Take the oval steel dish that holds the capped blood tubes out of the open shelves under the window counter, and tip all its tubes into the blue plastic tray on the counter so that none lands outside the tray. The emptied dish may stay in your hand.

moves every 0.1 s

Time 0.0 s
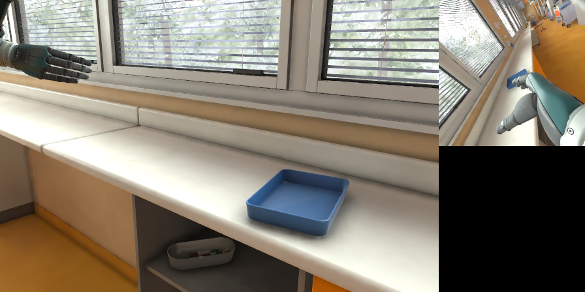C515 R411511477573531561564498423096t515488623i521606624m504606625r487607622l472604602e407444435

R499500499
hold
R499503500500500502500
R500509501501499505500
R500516502501499509500
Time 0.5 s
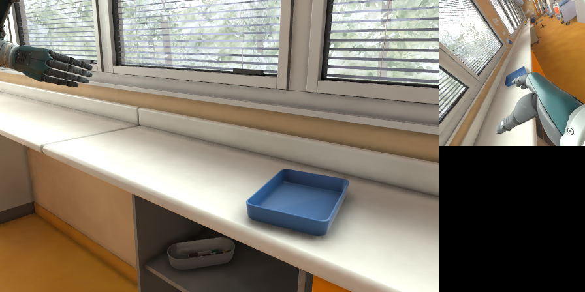C515 R411514477571534562565502424096t515488623i521606624m504606625r487607622l472604602e408445435

R499522503501499513500
R498528503502498516500
R496533503502498520500
R494538504502499523500e532522502
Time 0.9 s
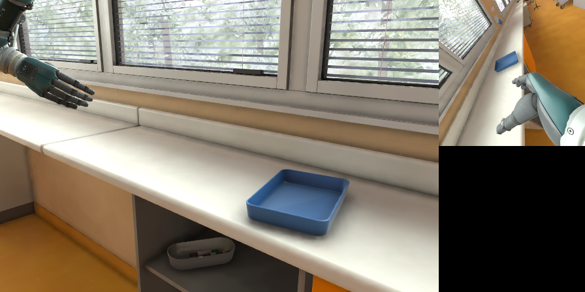C515 R410527479559550564563521425096t515488623i521606624m504606625r487607622l472604602e416450436

R491542504503500526500e535528502
R487546503504501529500e535531500
R482548502504502532500e537535497
R478548500504504534500e539540494
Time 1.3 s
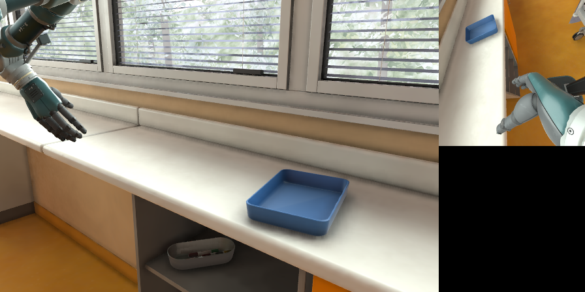C515 R402548481535567566544550426096t515488623i521606624m504606625r487607622l472604602e431463436

R475546499505506535500e540545490
R471544499505508537500
R470541499505510538500
R470537498506512538500
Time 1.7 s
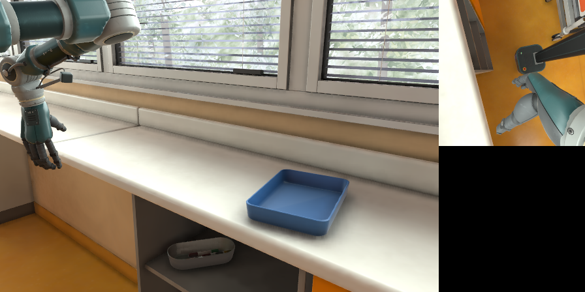C515 R389567481506573568500569427096t515488623i521606624m504606625r487607622l472604602e447483431

R471533497506514538500
R473529496505515538500e529560465
R477525496505517537500e525561459
R482521495504519536500e520559454
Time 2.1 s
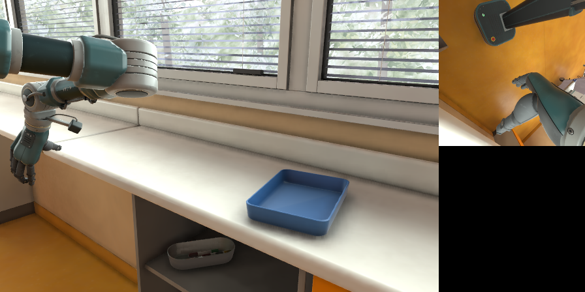C515 R379577480487566574452561437096t515488623i521606624m504606625r487607622l472604602e459508417

R487518493504520535500
R493517491504521532500
R499516489504521530500
R505515486503521528500
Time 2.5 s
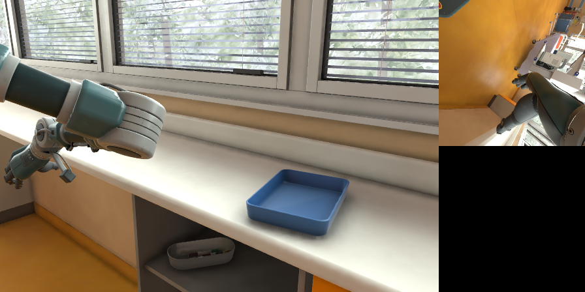C515 R376584477483554582413530462096t515488623i521606624m504606625r487607622l472604602e463530395

R509514483503521525500
R512513480503521523500e497524444
R514513476503520521500e496516447
R515512474503518518500
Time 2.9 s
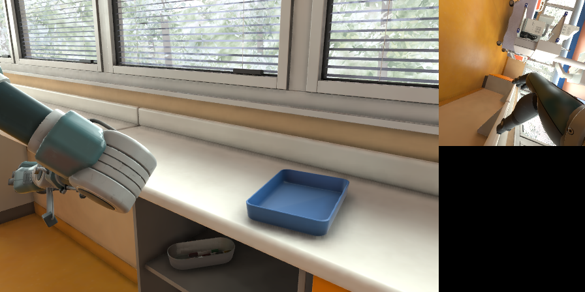C515 R383590468493546589400493496096t515488623i521606624m504606625r487607622l472604602e462542371

R515511472502516516500
R515509472502515514500
R515508472502514511500e492500459
R513506472502513509500e491499461
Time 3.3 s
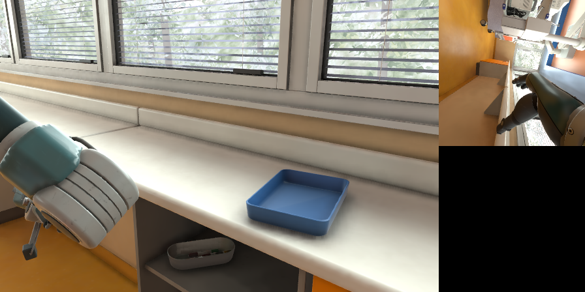C515 R391594455504544590405474517096t515488623i521606624m504606625r487607622l472604602e459543352

R511505473502511508500e493496467
R509503476501509507500e494495473
R508502480501507506500e496494478
R506501483501506504500e497494483
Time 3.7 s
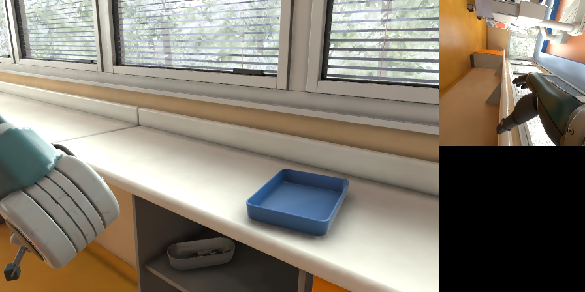C515 R396595446511543590411465528096t515488623i521606624m504606625r487607622l472604602e456542340

R504501486501504503500e498495487
R502500491501503502500
R501500495
hold
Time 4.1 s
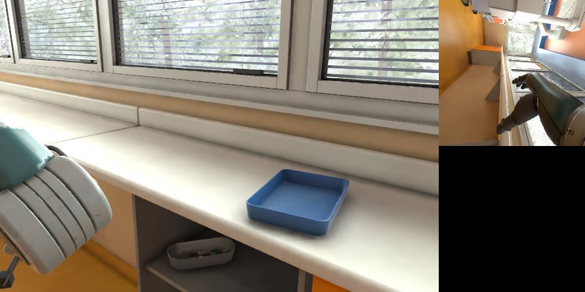C515 R398595442514542590413461532096t515488623i521606624m504606625r487607622l472604602e455540335

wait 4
R497500500
hold
hold
hold
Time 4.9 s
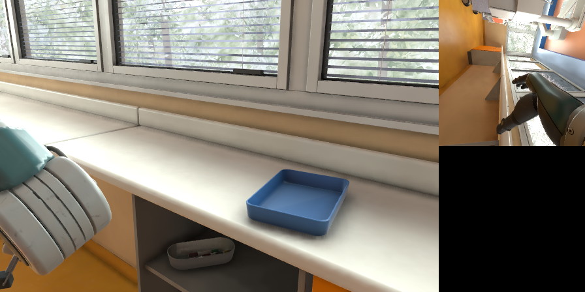C515 R397595442514542590413462532096t515488623i521606624m504606625r487607622l472604602e455541335

R499502500
R499506500e500505500
R499512501e500512499
R498518500e500518500
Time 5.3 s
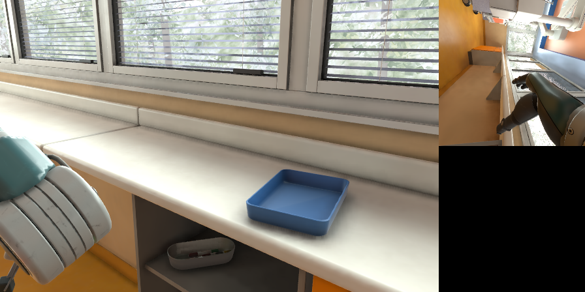C515 R397599442514542590413462532096t515488623i521606624m504606625r487607622l472604602e455543335

R498524500e500521501
R499525500e500522502
R499524500e501521501
R499522500e501520500
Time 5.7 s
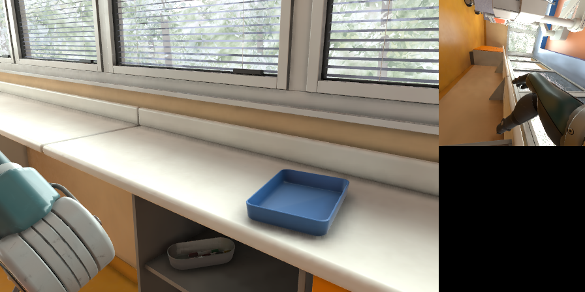C515 R397610442514542590413462531096t515488623i521606624m504606625r487607622l472604602e455553336

R499520500e501520499
R499520500e501520499
R499522500e500521500
R498520500e500520499
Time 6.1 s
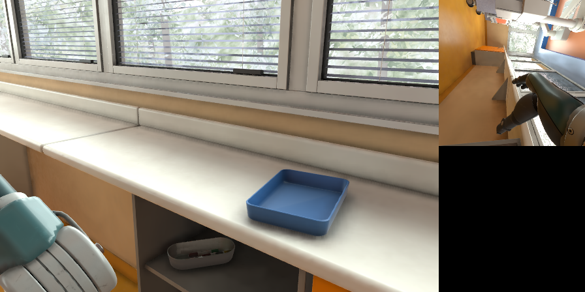C515 R397618442514542590413462532096t515488623i521606624m504606625r487607622l472604602e455562336

R498520500e500520500
R499520500e501519500
R499520500e501519500
R499520500e501519499
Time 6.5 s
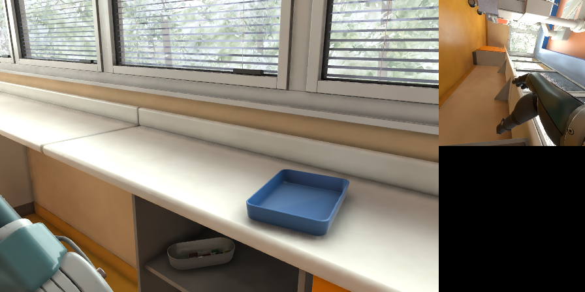C515 R397628442514542590413462532096t515488623i521606624m504606625r487607622l472604602e455571336

R499520500e501520499
R499518500e501519498
R499513500e501516497
hold
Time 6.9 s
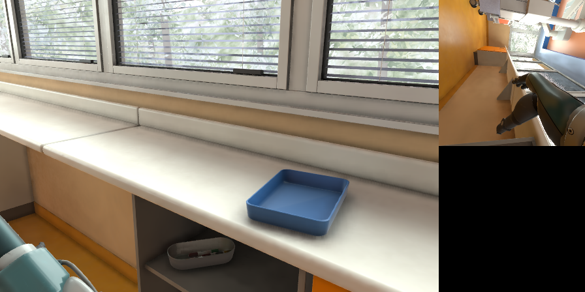C515 R397635442514542590413462532096t515488623i521606624m504606625r487607622l472604602e455580335

R498501500
hold
hold
hold
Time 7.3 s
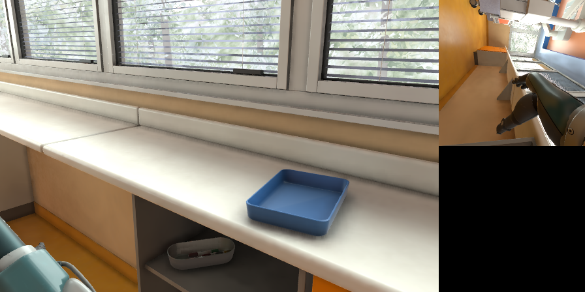C515 R397635442514542590413462532096t515488623i521606624m504606625r487607622l472604602e455580335

R500501501500504500500
R502502502499507500500
R503504502499510499500
R505505502499513499500
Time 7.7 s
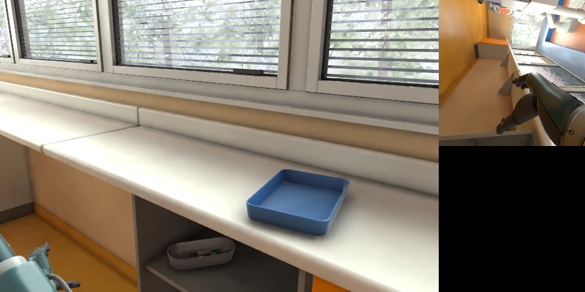C515 R399636443524543587417462542096t515488623i521606624m504606625r487607622l472604602e450583332

R506505503498515499500
R508505504498516498500
R509506505498517498500
R510506505497518498500
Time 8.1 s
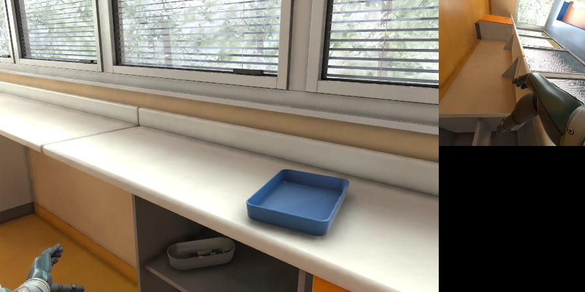C515 R404639444545546577430466562096t515488623i521606624m504606625r487607622l472604602e439591327

R510506505497518498500
R510506505497518498500
R511506506497517498500
R512505507496517499500
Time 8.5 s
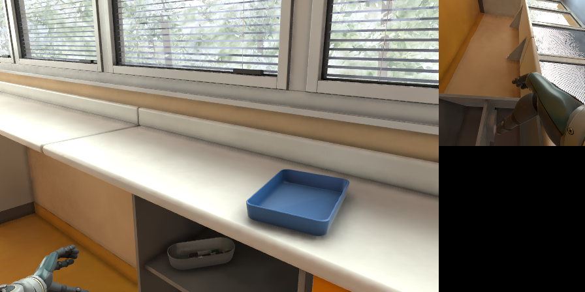C515 R410642446564548560447471580096t515488623i521606624m504606625r487607622l472604602e429598327

R514505508496518499500
R515505508496517499500e483516513
R516504508495517499500e486515515
R518504509494517499500
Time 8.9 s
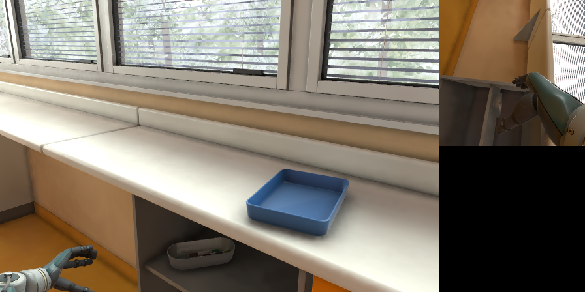C515 R418644448578551537470478593096t515488623i521606624m504606625r487607622l472604602e421605333

R519503510493516499500
R522502511492516500500
R525502513491515501500
R527500514490513502500
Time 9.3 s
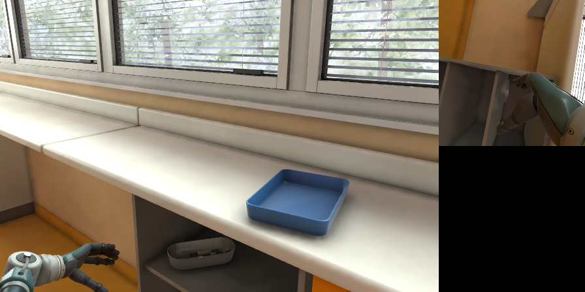C515 R428646452583555512492490599096t515488623i521606624m504606625r487607622l472604602e416611342

R529499515489511503500
R530499516489508504500
R528499518492505505500e513501528
R525499518494503504500e515499524
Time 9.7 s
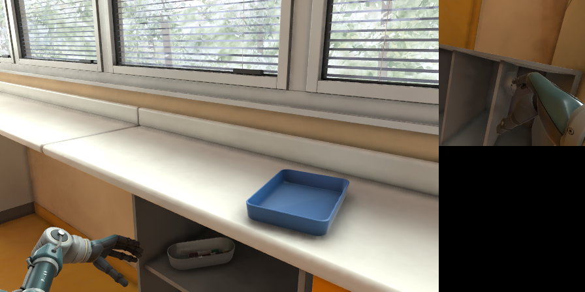C515 R441646459580560495503504600096t515488623i521606624m504606625r487607622l472604602e418613355

R519500515496501503500
R513500511
R506499506500500501500
hold
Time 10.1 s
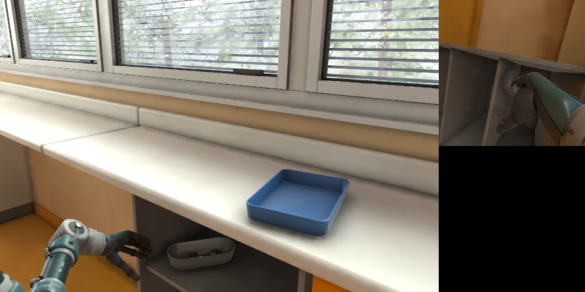C515 R446646463578562493503507600096t515488623i521606624m504606625r487607622l472604602e421613361

R499500500
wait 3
Rt500499500i500502500
Rt500493497i500508496m500504498r500502499
Rt500485492i500519489m500513492r500509495l500505497
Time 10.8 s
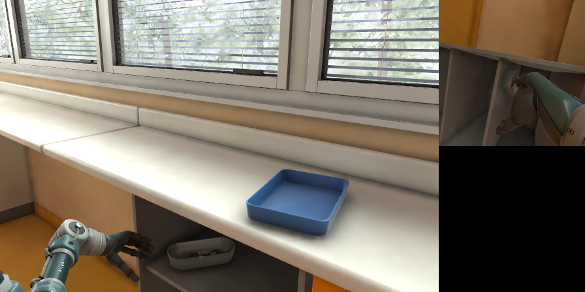C515 R446646463578562493503507600096t515486622i521607624m504607625r487607621l472604602e421613361

Rt501481488i500521486m500519487r500517489l499512491
Rt498484488i500518486m500518486r500518487l499515488
Rt499490491i500507492m500512490r500511491l498514486
Rt500495494i500504495r500508493
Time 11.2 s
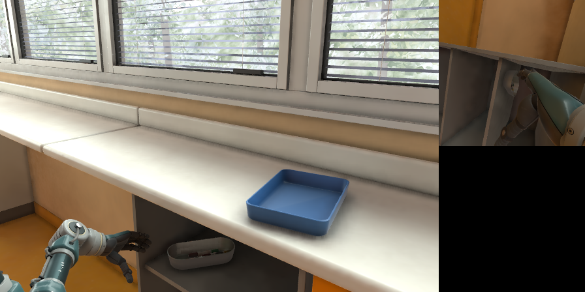C515 R446646462578562493503507600096t514465608i521628609m504629609r487627608l471620590e421613361

Rt501498497l499506493
Rl499504496
R502500503500499501500t500501501i500498501r500498502l500501498
R508500508499497503500t500507505i500495503m500498501
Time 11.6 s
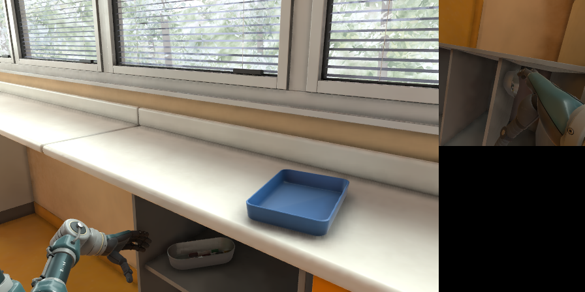C515 R446646463578563494502507600096t515464606i521629607m504630608r487630605l470623586e422613361

R517501514498494506500t500502502i500499501m500499501
R524503521498492509500t500507505i500496503m500497502
R529504527500490509500t500499500i500500501m500499502l500501499
R531506530502489509500t500502501i500498501m500499500l500501500
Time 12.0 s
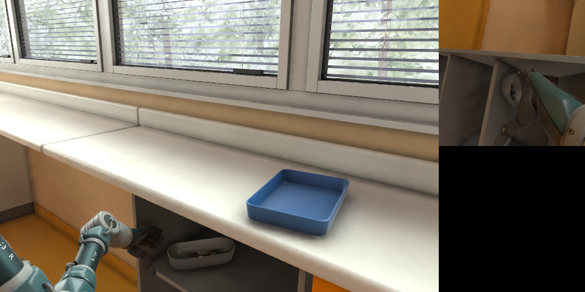C515 R456648472571571501490509599096t515469611i521625611m504628610r487628607l470623586e431609366

R530507531504489507500t500497498i500502499m500499501
R527507531506491504500i500501499
R523506530508494502500m500500501
R520505528508496501500
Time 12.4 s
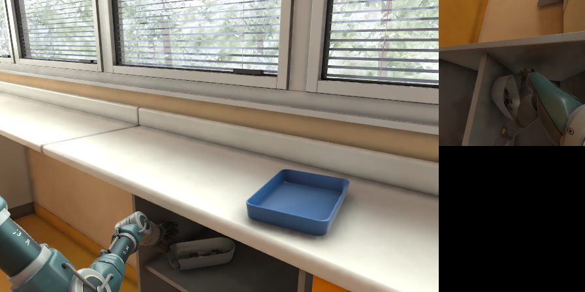C515 R469652488564575516477499597096t515467609i521627610m504627611r487628607l470623586e439604375

R519504526507497500500
R517503525506498500500
R514501522505499500500
R510501518504499500500
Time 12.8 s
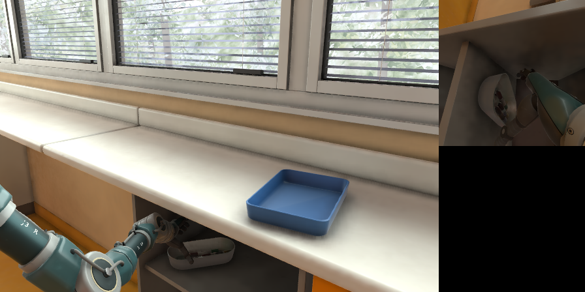C515 R476653497564574523475491596096t515467609i521627610m504628611r487628607l470623586e440601384

R507500511
hold
hold
hold
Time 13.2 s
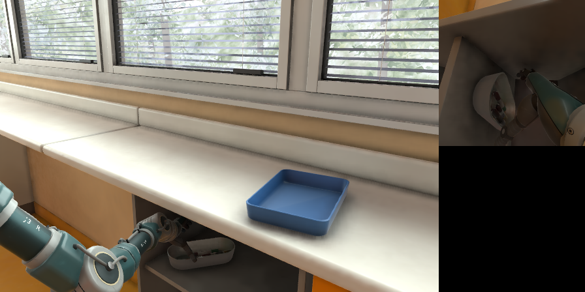C515 R478653500563573525474490596096t515467609i521627610m504628611r487628607l470623586e441600387

R499500500
hold
hold
R502503501499500501500t500505504i500496503m500495504r500495504l501495505
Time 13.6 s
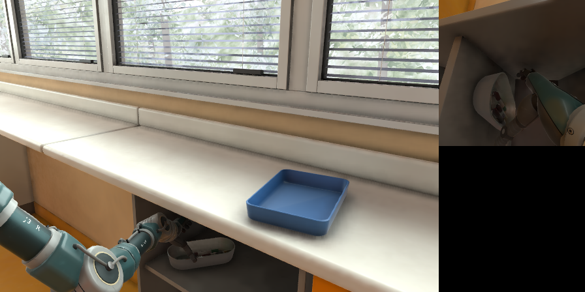C515 R478654500563573525474490596096t515467609i521626610m504628611r487627607l470623586e441600387

R506507503497500503500
R509510504495500504500i500496503m500495504r500495504l501496504
R509510503495500504500t500505504i500495505m500495504r500495504l501496504
R508509502496500503500t500507505i500496504m500495504r500495504l501498502
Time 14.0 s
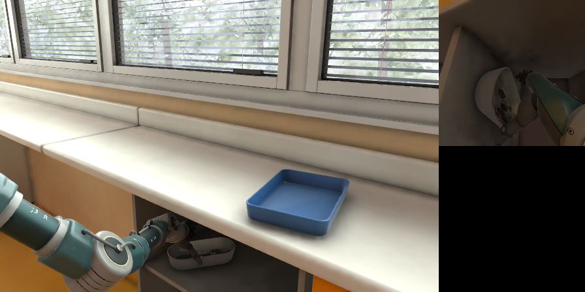C515 R482658502559578520475495597096t515474615i521621615m504620617r487620613l472617592e444596392

R506506502497500503500t500506504i500496503m500495503r500495504l501497503
R502503501498500502500t500501501i500498501m500499500r500495503l500495504
Rt500499498i500497501m500499499r500496502l500495504
R499500500t500498498
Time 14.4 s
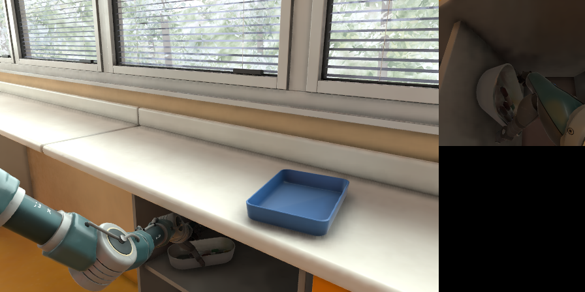C515 R483660502557580518475497597096t515476616i521617617m504617618r488615617l472612597e445593395

R499499500t500503501i500494503m500497502r500496503l500496503
Rt500505503m500497503
Rt500501502i500499502m500498503r500497502l500495504
Rt500507505i500496504m500494505r500493502l500493505
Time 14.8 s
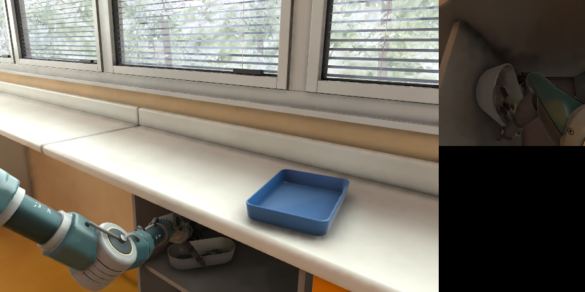C515 R483660502557580518475497597096t515479618i521613620m504615621r488611620l472607600e445593395

Rt500510505i500491505m500489505r500488502l500491506
Rt501506503i500486505m500487504r500489502l501491505
Rt501501499i500496501m500488501r500490501l501492504
Rm500489500r500489500l500491504
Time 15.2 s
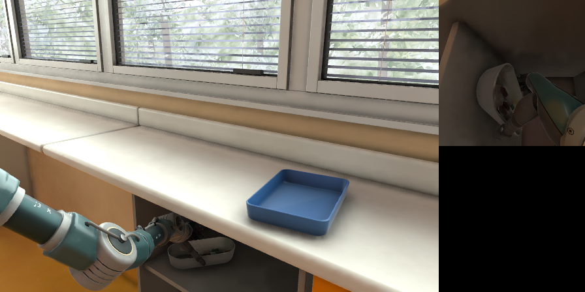C515 R483660502557580518475496597096t514481620i521607623m504599625r488598622l473596607e445593395

Ri500502500m500488500r500501500l500490503
Ri500502499m500487500l500489502
Rt500510503i500496501m500498500r500501500l500506498
Rt501530506i500484504m500496500r500497500l500512496
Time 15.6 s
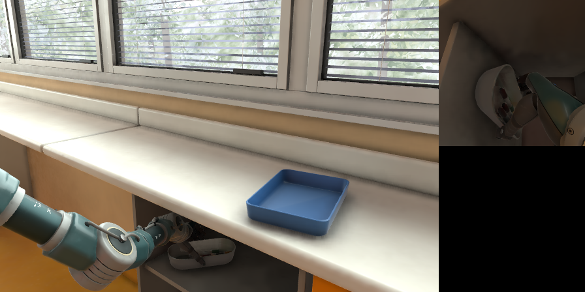C515 R483660502557580518475497597096t514484620i520608623m504594625r487598622l472592608e445593395

Rt502547504i500477504m500490499r500494501
R499501500t503546502i500474504m500486499r500494501
Rt503541502i500473504m500482499
Ri500477503m500479498r501493500
Ri500479503r501492500
Rr501499500
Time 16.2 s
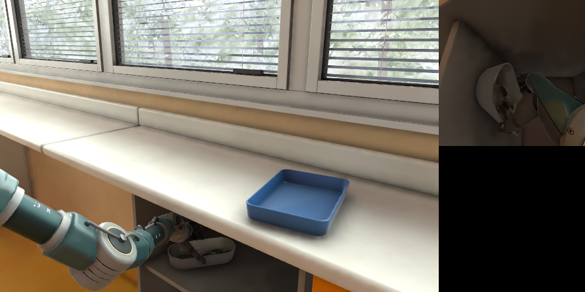C515 R483659502558580517475497597094t514491623i520603624m505598625r487594622l473596607e446593395

Rm499477498r501504500
hold
R498500500502500501500r501500500
R498499500503500501500r501496501
R497497499504500501500
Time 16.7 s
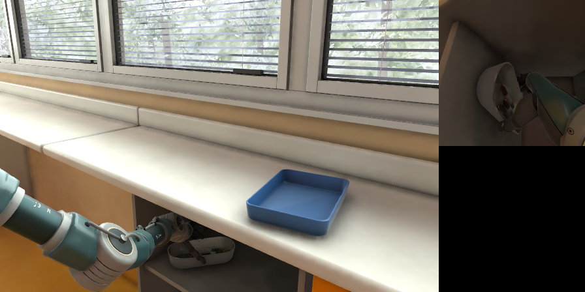C515 R483659502557580518475496597095t514493623i520605623m505600625r487596622l473596606e446593395

R497495498505500501500r501498500
R496494497506500501500t502537500i500476505r501497500
R496493497505500501500
R497495498503500500500t499536500r501502500
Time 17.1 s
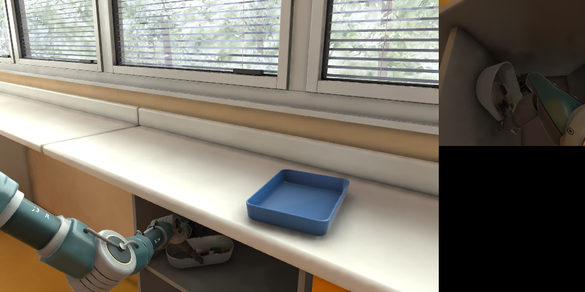C515 R482657501555580523475489596095t518493624i520606623m505600625r487595622l473596606e446595390

hold
Rt497536500i501474505
Rr502498500
R499498498
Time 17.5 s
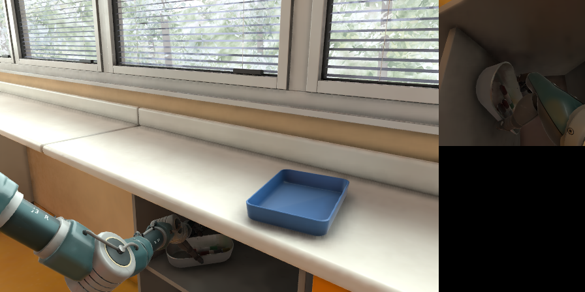C515 R482657501556579524475488596095t517493624i520606623m505600625r487596622l473597606e446595390

R499496490500501500500t496536499
R499495481500502500500i501473504m498474498r501501500
R499493473500503500500i501477504r499503500
R499491468500503500500
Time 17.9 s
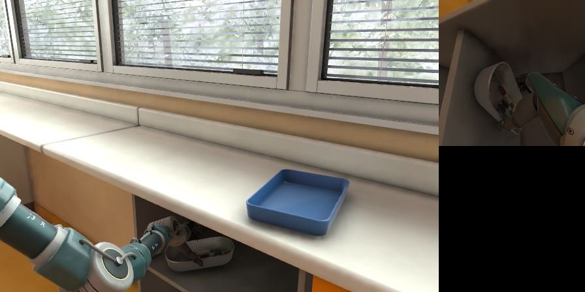C515 R482656495556580523477488597094t516494624i520604623m505601625r488595622l473597606e446597382

R500490464500503500500t497535499r500499500
R500490462500504499500r500493501
R499488460500505499500
R498487457500506500500i501476504m500472498r500501500
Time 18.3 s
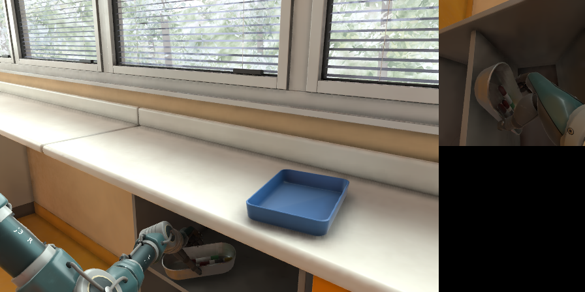C515 R483651477558579520483488598094t515494624i520604623m504601625r487595622l473597606e446599365

R498486454500507500500r500499500
R498485452499507500500
R497483452497508499500t497534499m499473498r500497500
R496482452496510499500m499472498r500498500
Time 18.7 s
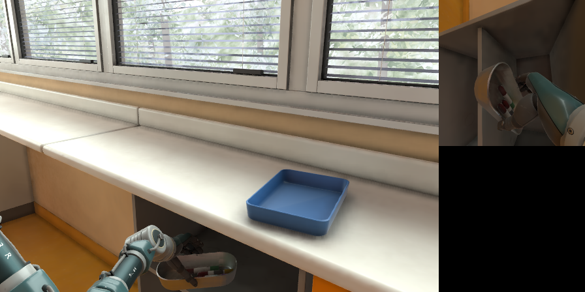C515 R482644456559580512494490599094t515494624i520604623m504601625r487595622l473597606e444597346

R495481453495511500500
R495479453494512500500r501500500e500484468
R494477454494513500500
R493475455495514500500
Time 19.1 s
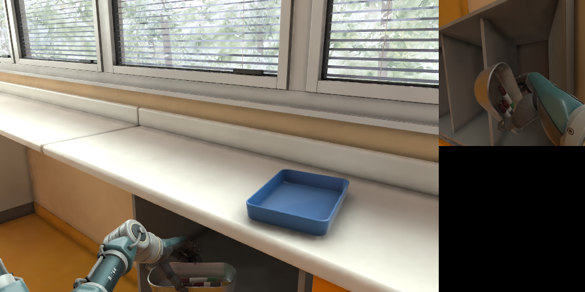C515 R481637437560580498509496600094t515494624i520604623m504601625r488596622l473597606e443591331

R494472458497515500500i502476504m499473498r500498500
R497468460499515500500
R501463463499515500500m499472498r500499500
R504459467499514500500
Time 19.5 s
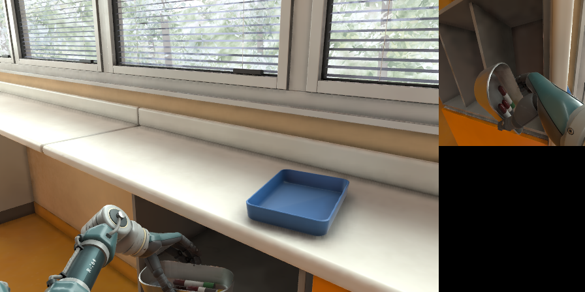C515 R479624419557580483529499596094t515494624i521604623m504601625r488596622l473597606e442583321

R507456473499513500500
R510454477499513500500
R514452483500512500500
R516450488500511500500
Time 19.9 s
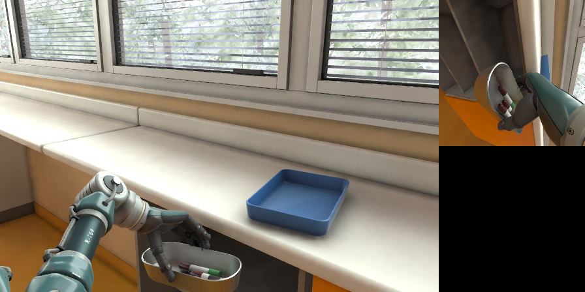C515 R483605407553580472547500588094t514494624i521604623m504601625r488596622l473597606e447573317

R518449494499510500500
R521450499499508499500
R523452506500506499500t499533500i501475504m499471498
R524454511500505500500
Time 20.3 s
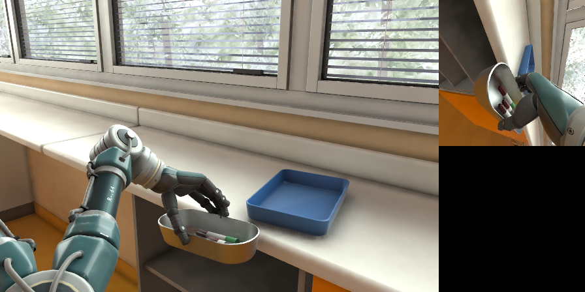C515 R493582406549580465559500581094t515494624i521604623m504601625r488596622l473597606e456568325

R525456517
R526460523501501500500
R526465529503502501500
R525469535505502502500
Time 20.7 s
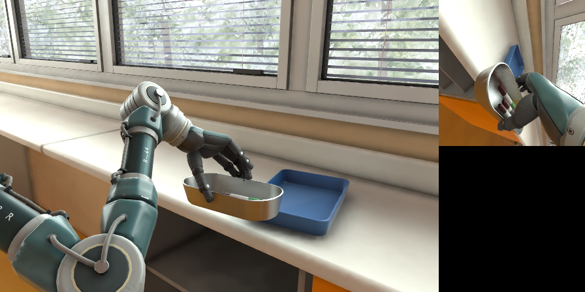C515 R505565415546581464561500579094t515493624i521604624m504601625r488596622l473597606e466567343

R524474540508502503500
R523479542510503504500
R523483543512503505500
R522485544513503506500
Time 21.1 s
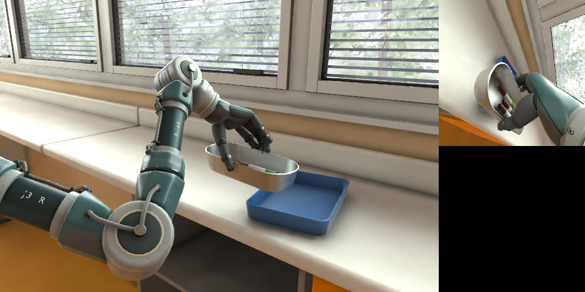C515 R514557431539588472564495576094t515493624i521604623m504601625r488596622l473597606e470565365

R521487545514504506500
R520489546515504506500
R518492543515504506500
R516493540514504505500
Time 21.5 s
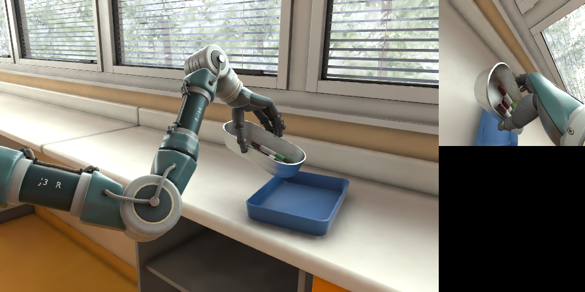C515 R523553452528595489570488571094t515493624i521604624m504601625r488596622l473597606e470561383

R514494534513504504500
R511496529511503503500
R508498522509502502500
R506498516507502502500
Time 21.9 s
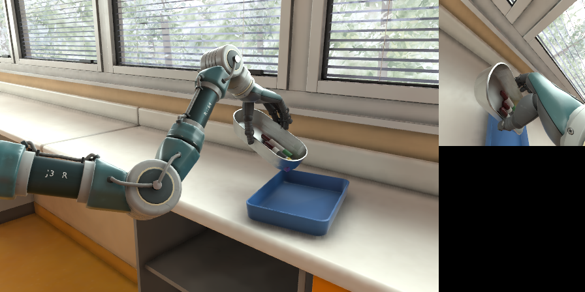C515 R530551468521598504574481564094t515493624i521604624m504601625r488596622l473597606e469558393

R503498509
hold
R498499500501500499500t500534500i500475504
R498499499
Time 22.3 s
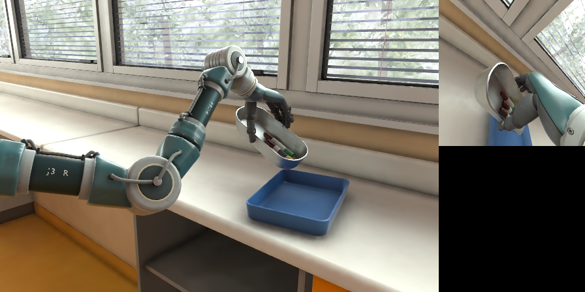C515 R531551470520598507575480563094t515493624i521604624m504601625r488596622l473597606e468558395

hold
R500498499503501501500
R503498499506502503500
R505498498508503505500
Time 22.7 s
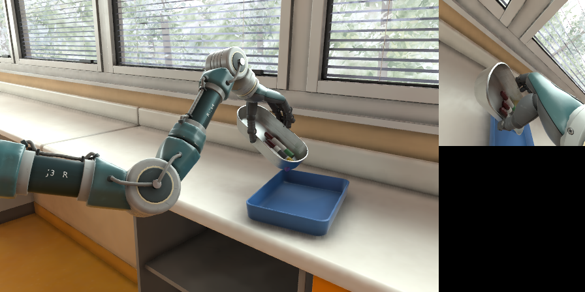C515 R532551470518598512577479561094t515493624i520604623m504601625r488595622l473597606e468558395

R506499497510504506500
R508499496513505507500
R509498495515506507500
R509497493516506507500
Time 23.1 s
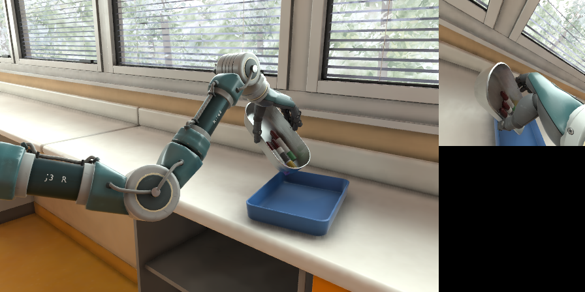C515 R535551469509595529583477551094t515493624i520604624m504601625r488595622l473597606e468561393

R508498492516505507500
R508499492516505506500
R508500491516505506500
R507500490516504506500
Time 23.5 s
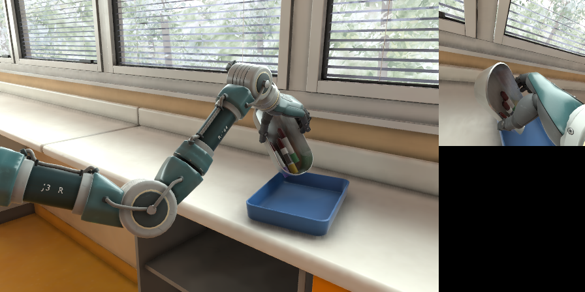C515 R539551467504588548588475539094t515493624i520604624m503601625r488595622l473597606e467566390

R507500490515504505500
R505501490514503504500
R504501490513503504500
R503501490512502503500t499535499i501477503m501472498r500500501
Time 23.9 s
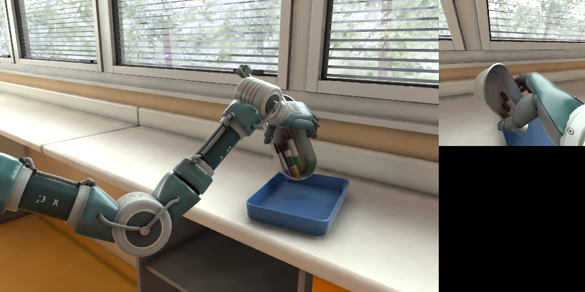C515 R542551463500575566592474529094t515494624i521603624m503601626r488595622l473597606e465572387

R502501490511501503500
R501501490511501502500r500497501
R501500489511501502500r500495501
R501501489510500502500
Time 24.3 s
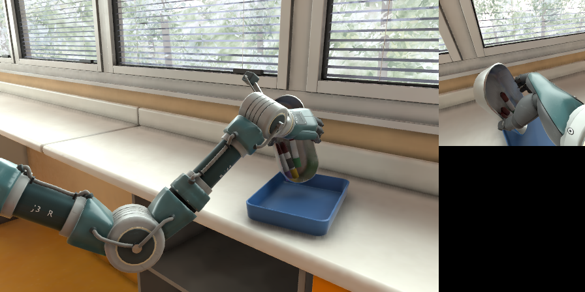C515 R544551459499562579594474522093t514494624i521603624m504602626r488596623l473597606e462577385

R500501489510499502500
R500500489510500502500
R500500489510500502500
R500500489510500502500
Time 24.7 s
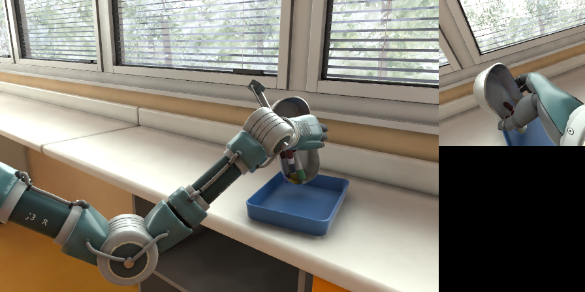C515 R545551455497551586595474518093t514494624i521603624m504602626r488595623l473597606e460581383

R501499489510500502500
R501498488511500502500
R501497487512500502500
R501496487513500503500
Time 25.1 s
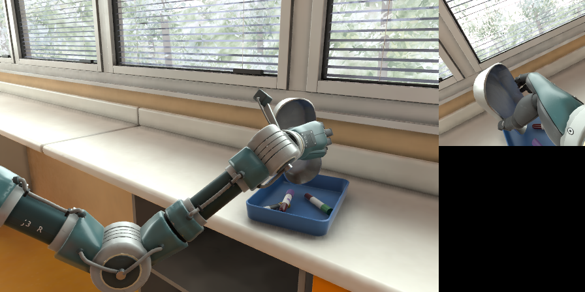C515 R546551449496534594596474514093t514494624i521603624m504602626r488595623l473597606e458585382

R501496486513500503500
R500498487512499502500
R500499489511499502500
R500501492509500502500
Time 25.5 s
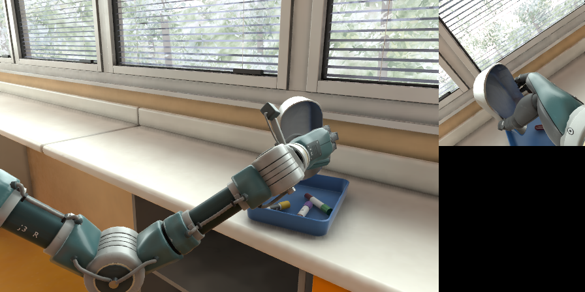C515 R547549445494518598596476510093t514494624i521603624m504602626r488595623l473597606e455588382

R500500494506500501500
R499493498501500500500
R498484500497500499500
R497478503493500498500
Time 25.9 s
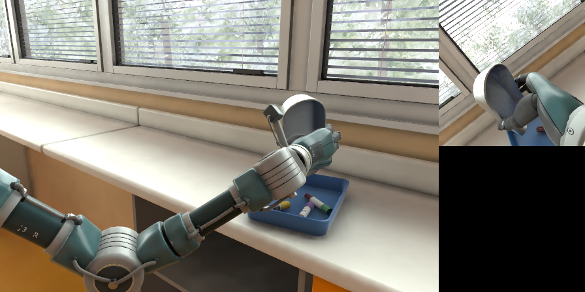C515 R548548443494513599597477509093t514494624i521603624m504602626r488595623l473597606e456587382

R496478505489500498500
R496478506487500497500
R496479507485500497500
R496481509483501496500
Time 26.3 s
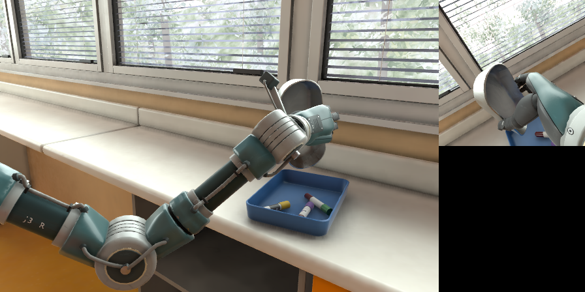C515 R547539446494532595596475514093t514494624i521603624m504602626r488595623l473597606e462579380

R496483509483501496500
R496486509485500497500
R497488508486500497500
R497490506488500497500
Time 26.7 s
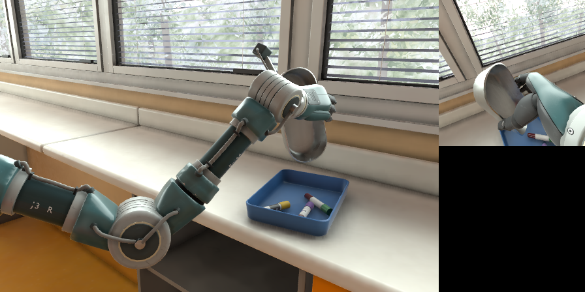C515 R546534449497554584595474520093t514494624i521603624m504602626r488595623l473597606e467570380

R496491505490500497500
R497493504492500498500
R497494503494500499500
R497497502497500499500
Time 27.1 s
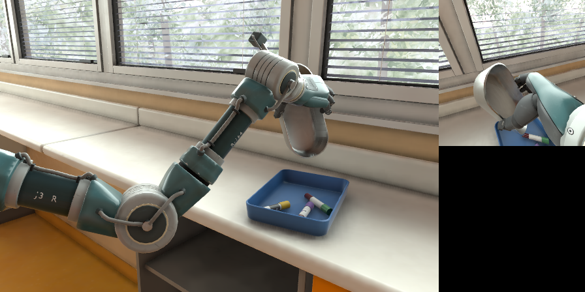C515 R546532451498564577594474523093t514494624i521603624m504602626r488595623l473597606e470564381

R498498501
Rt500535499i499477504r501496500
hold
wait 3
R497498500
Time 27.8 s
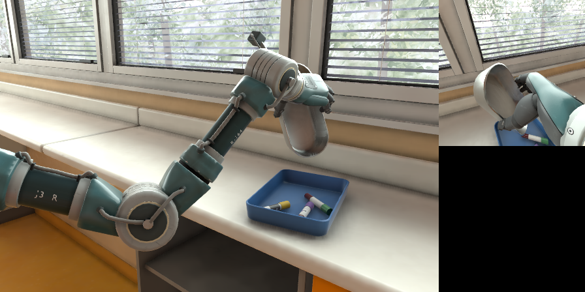C515 R546532451499565576594474523094t515494624i520604624m504602626r488596622l473597606e470564381

hold
hold
Ri500475503
hold
hold
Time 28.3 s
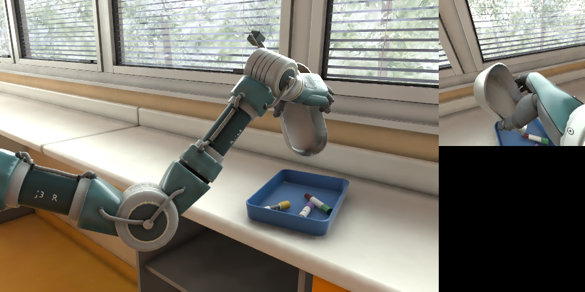C515 R546532451499565576594474523093t515494624i520603624m504602626r488596622l473597606e470564381

hold
hold
hold
hold
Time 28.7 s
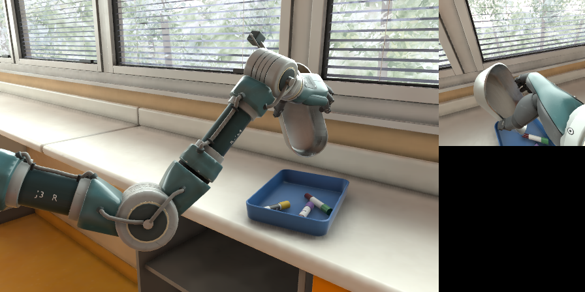C515 R546532451499565576594474523093t515494624i520603624m504602626r488596622l473597606e470564381

hold
hold
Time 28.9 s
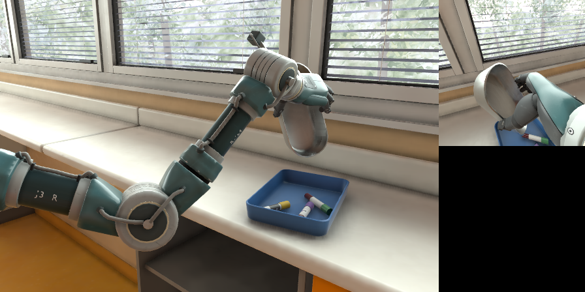C515 R546532451499565576594474523093t515494624i520603624m504602626r488596622l473597606e470564381

hold
hold
hold
hold
hold
hold
hold
hold
hold
hold
hold
hold
hold
hold
hold
hold
hold
hold
hold
hold
hold
hold
hold
hold
hold
hold
hold
hold
Ri501476504r500495501
hold
hold
Rr500497500
hold
hold
Rr500496500
hold
hold
hold
Rr500495501
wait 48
Ri499475503m501472498
hold
hold
hold
hold
hold
hold
hold
hold
hold
hold
hold
hold
hold
hold
hold
hold
hold
hold
hold
hold
hold
hold
hold
hold
hold
hold
hold
hold
hold
Rt499535499i501476504
done
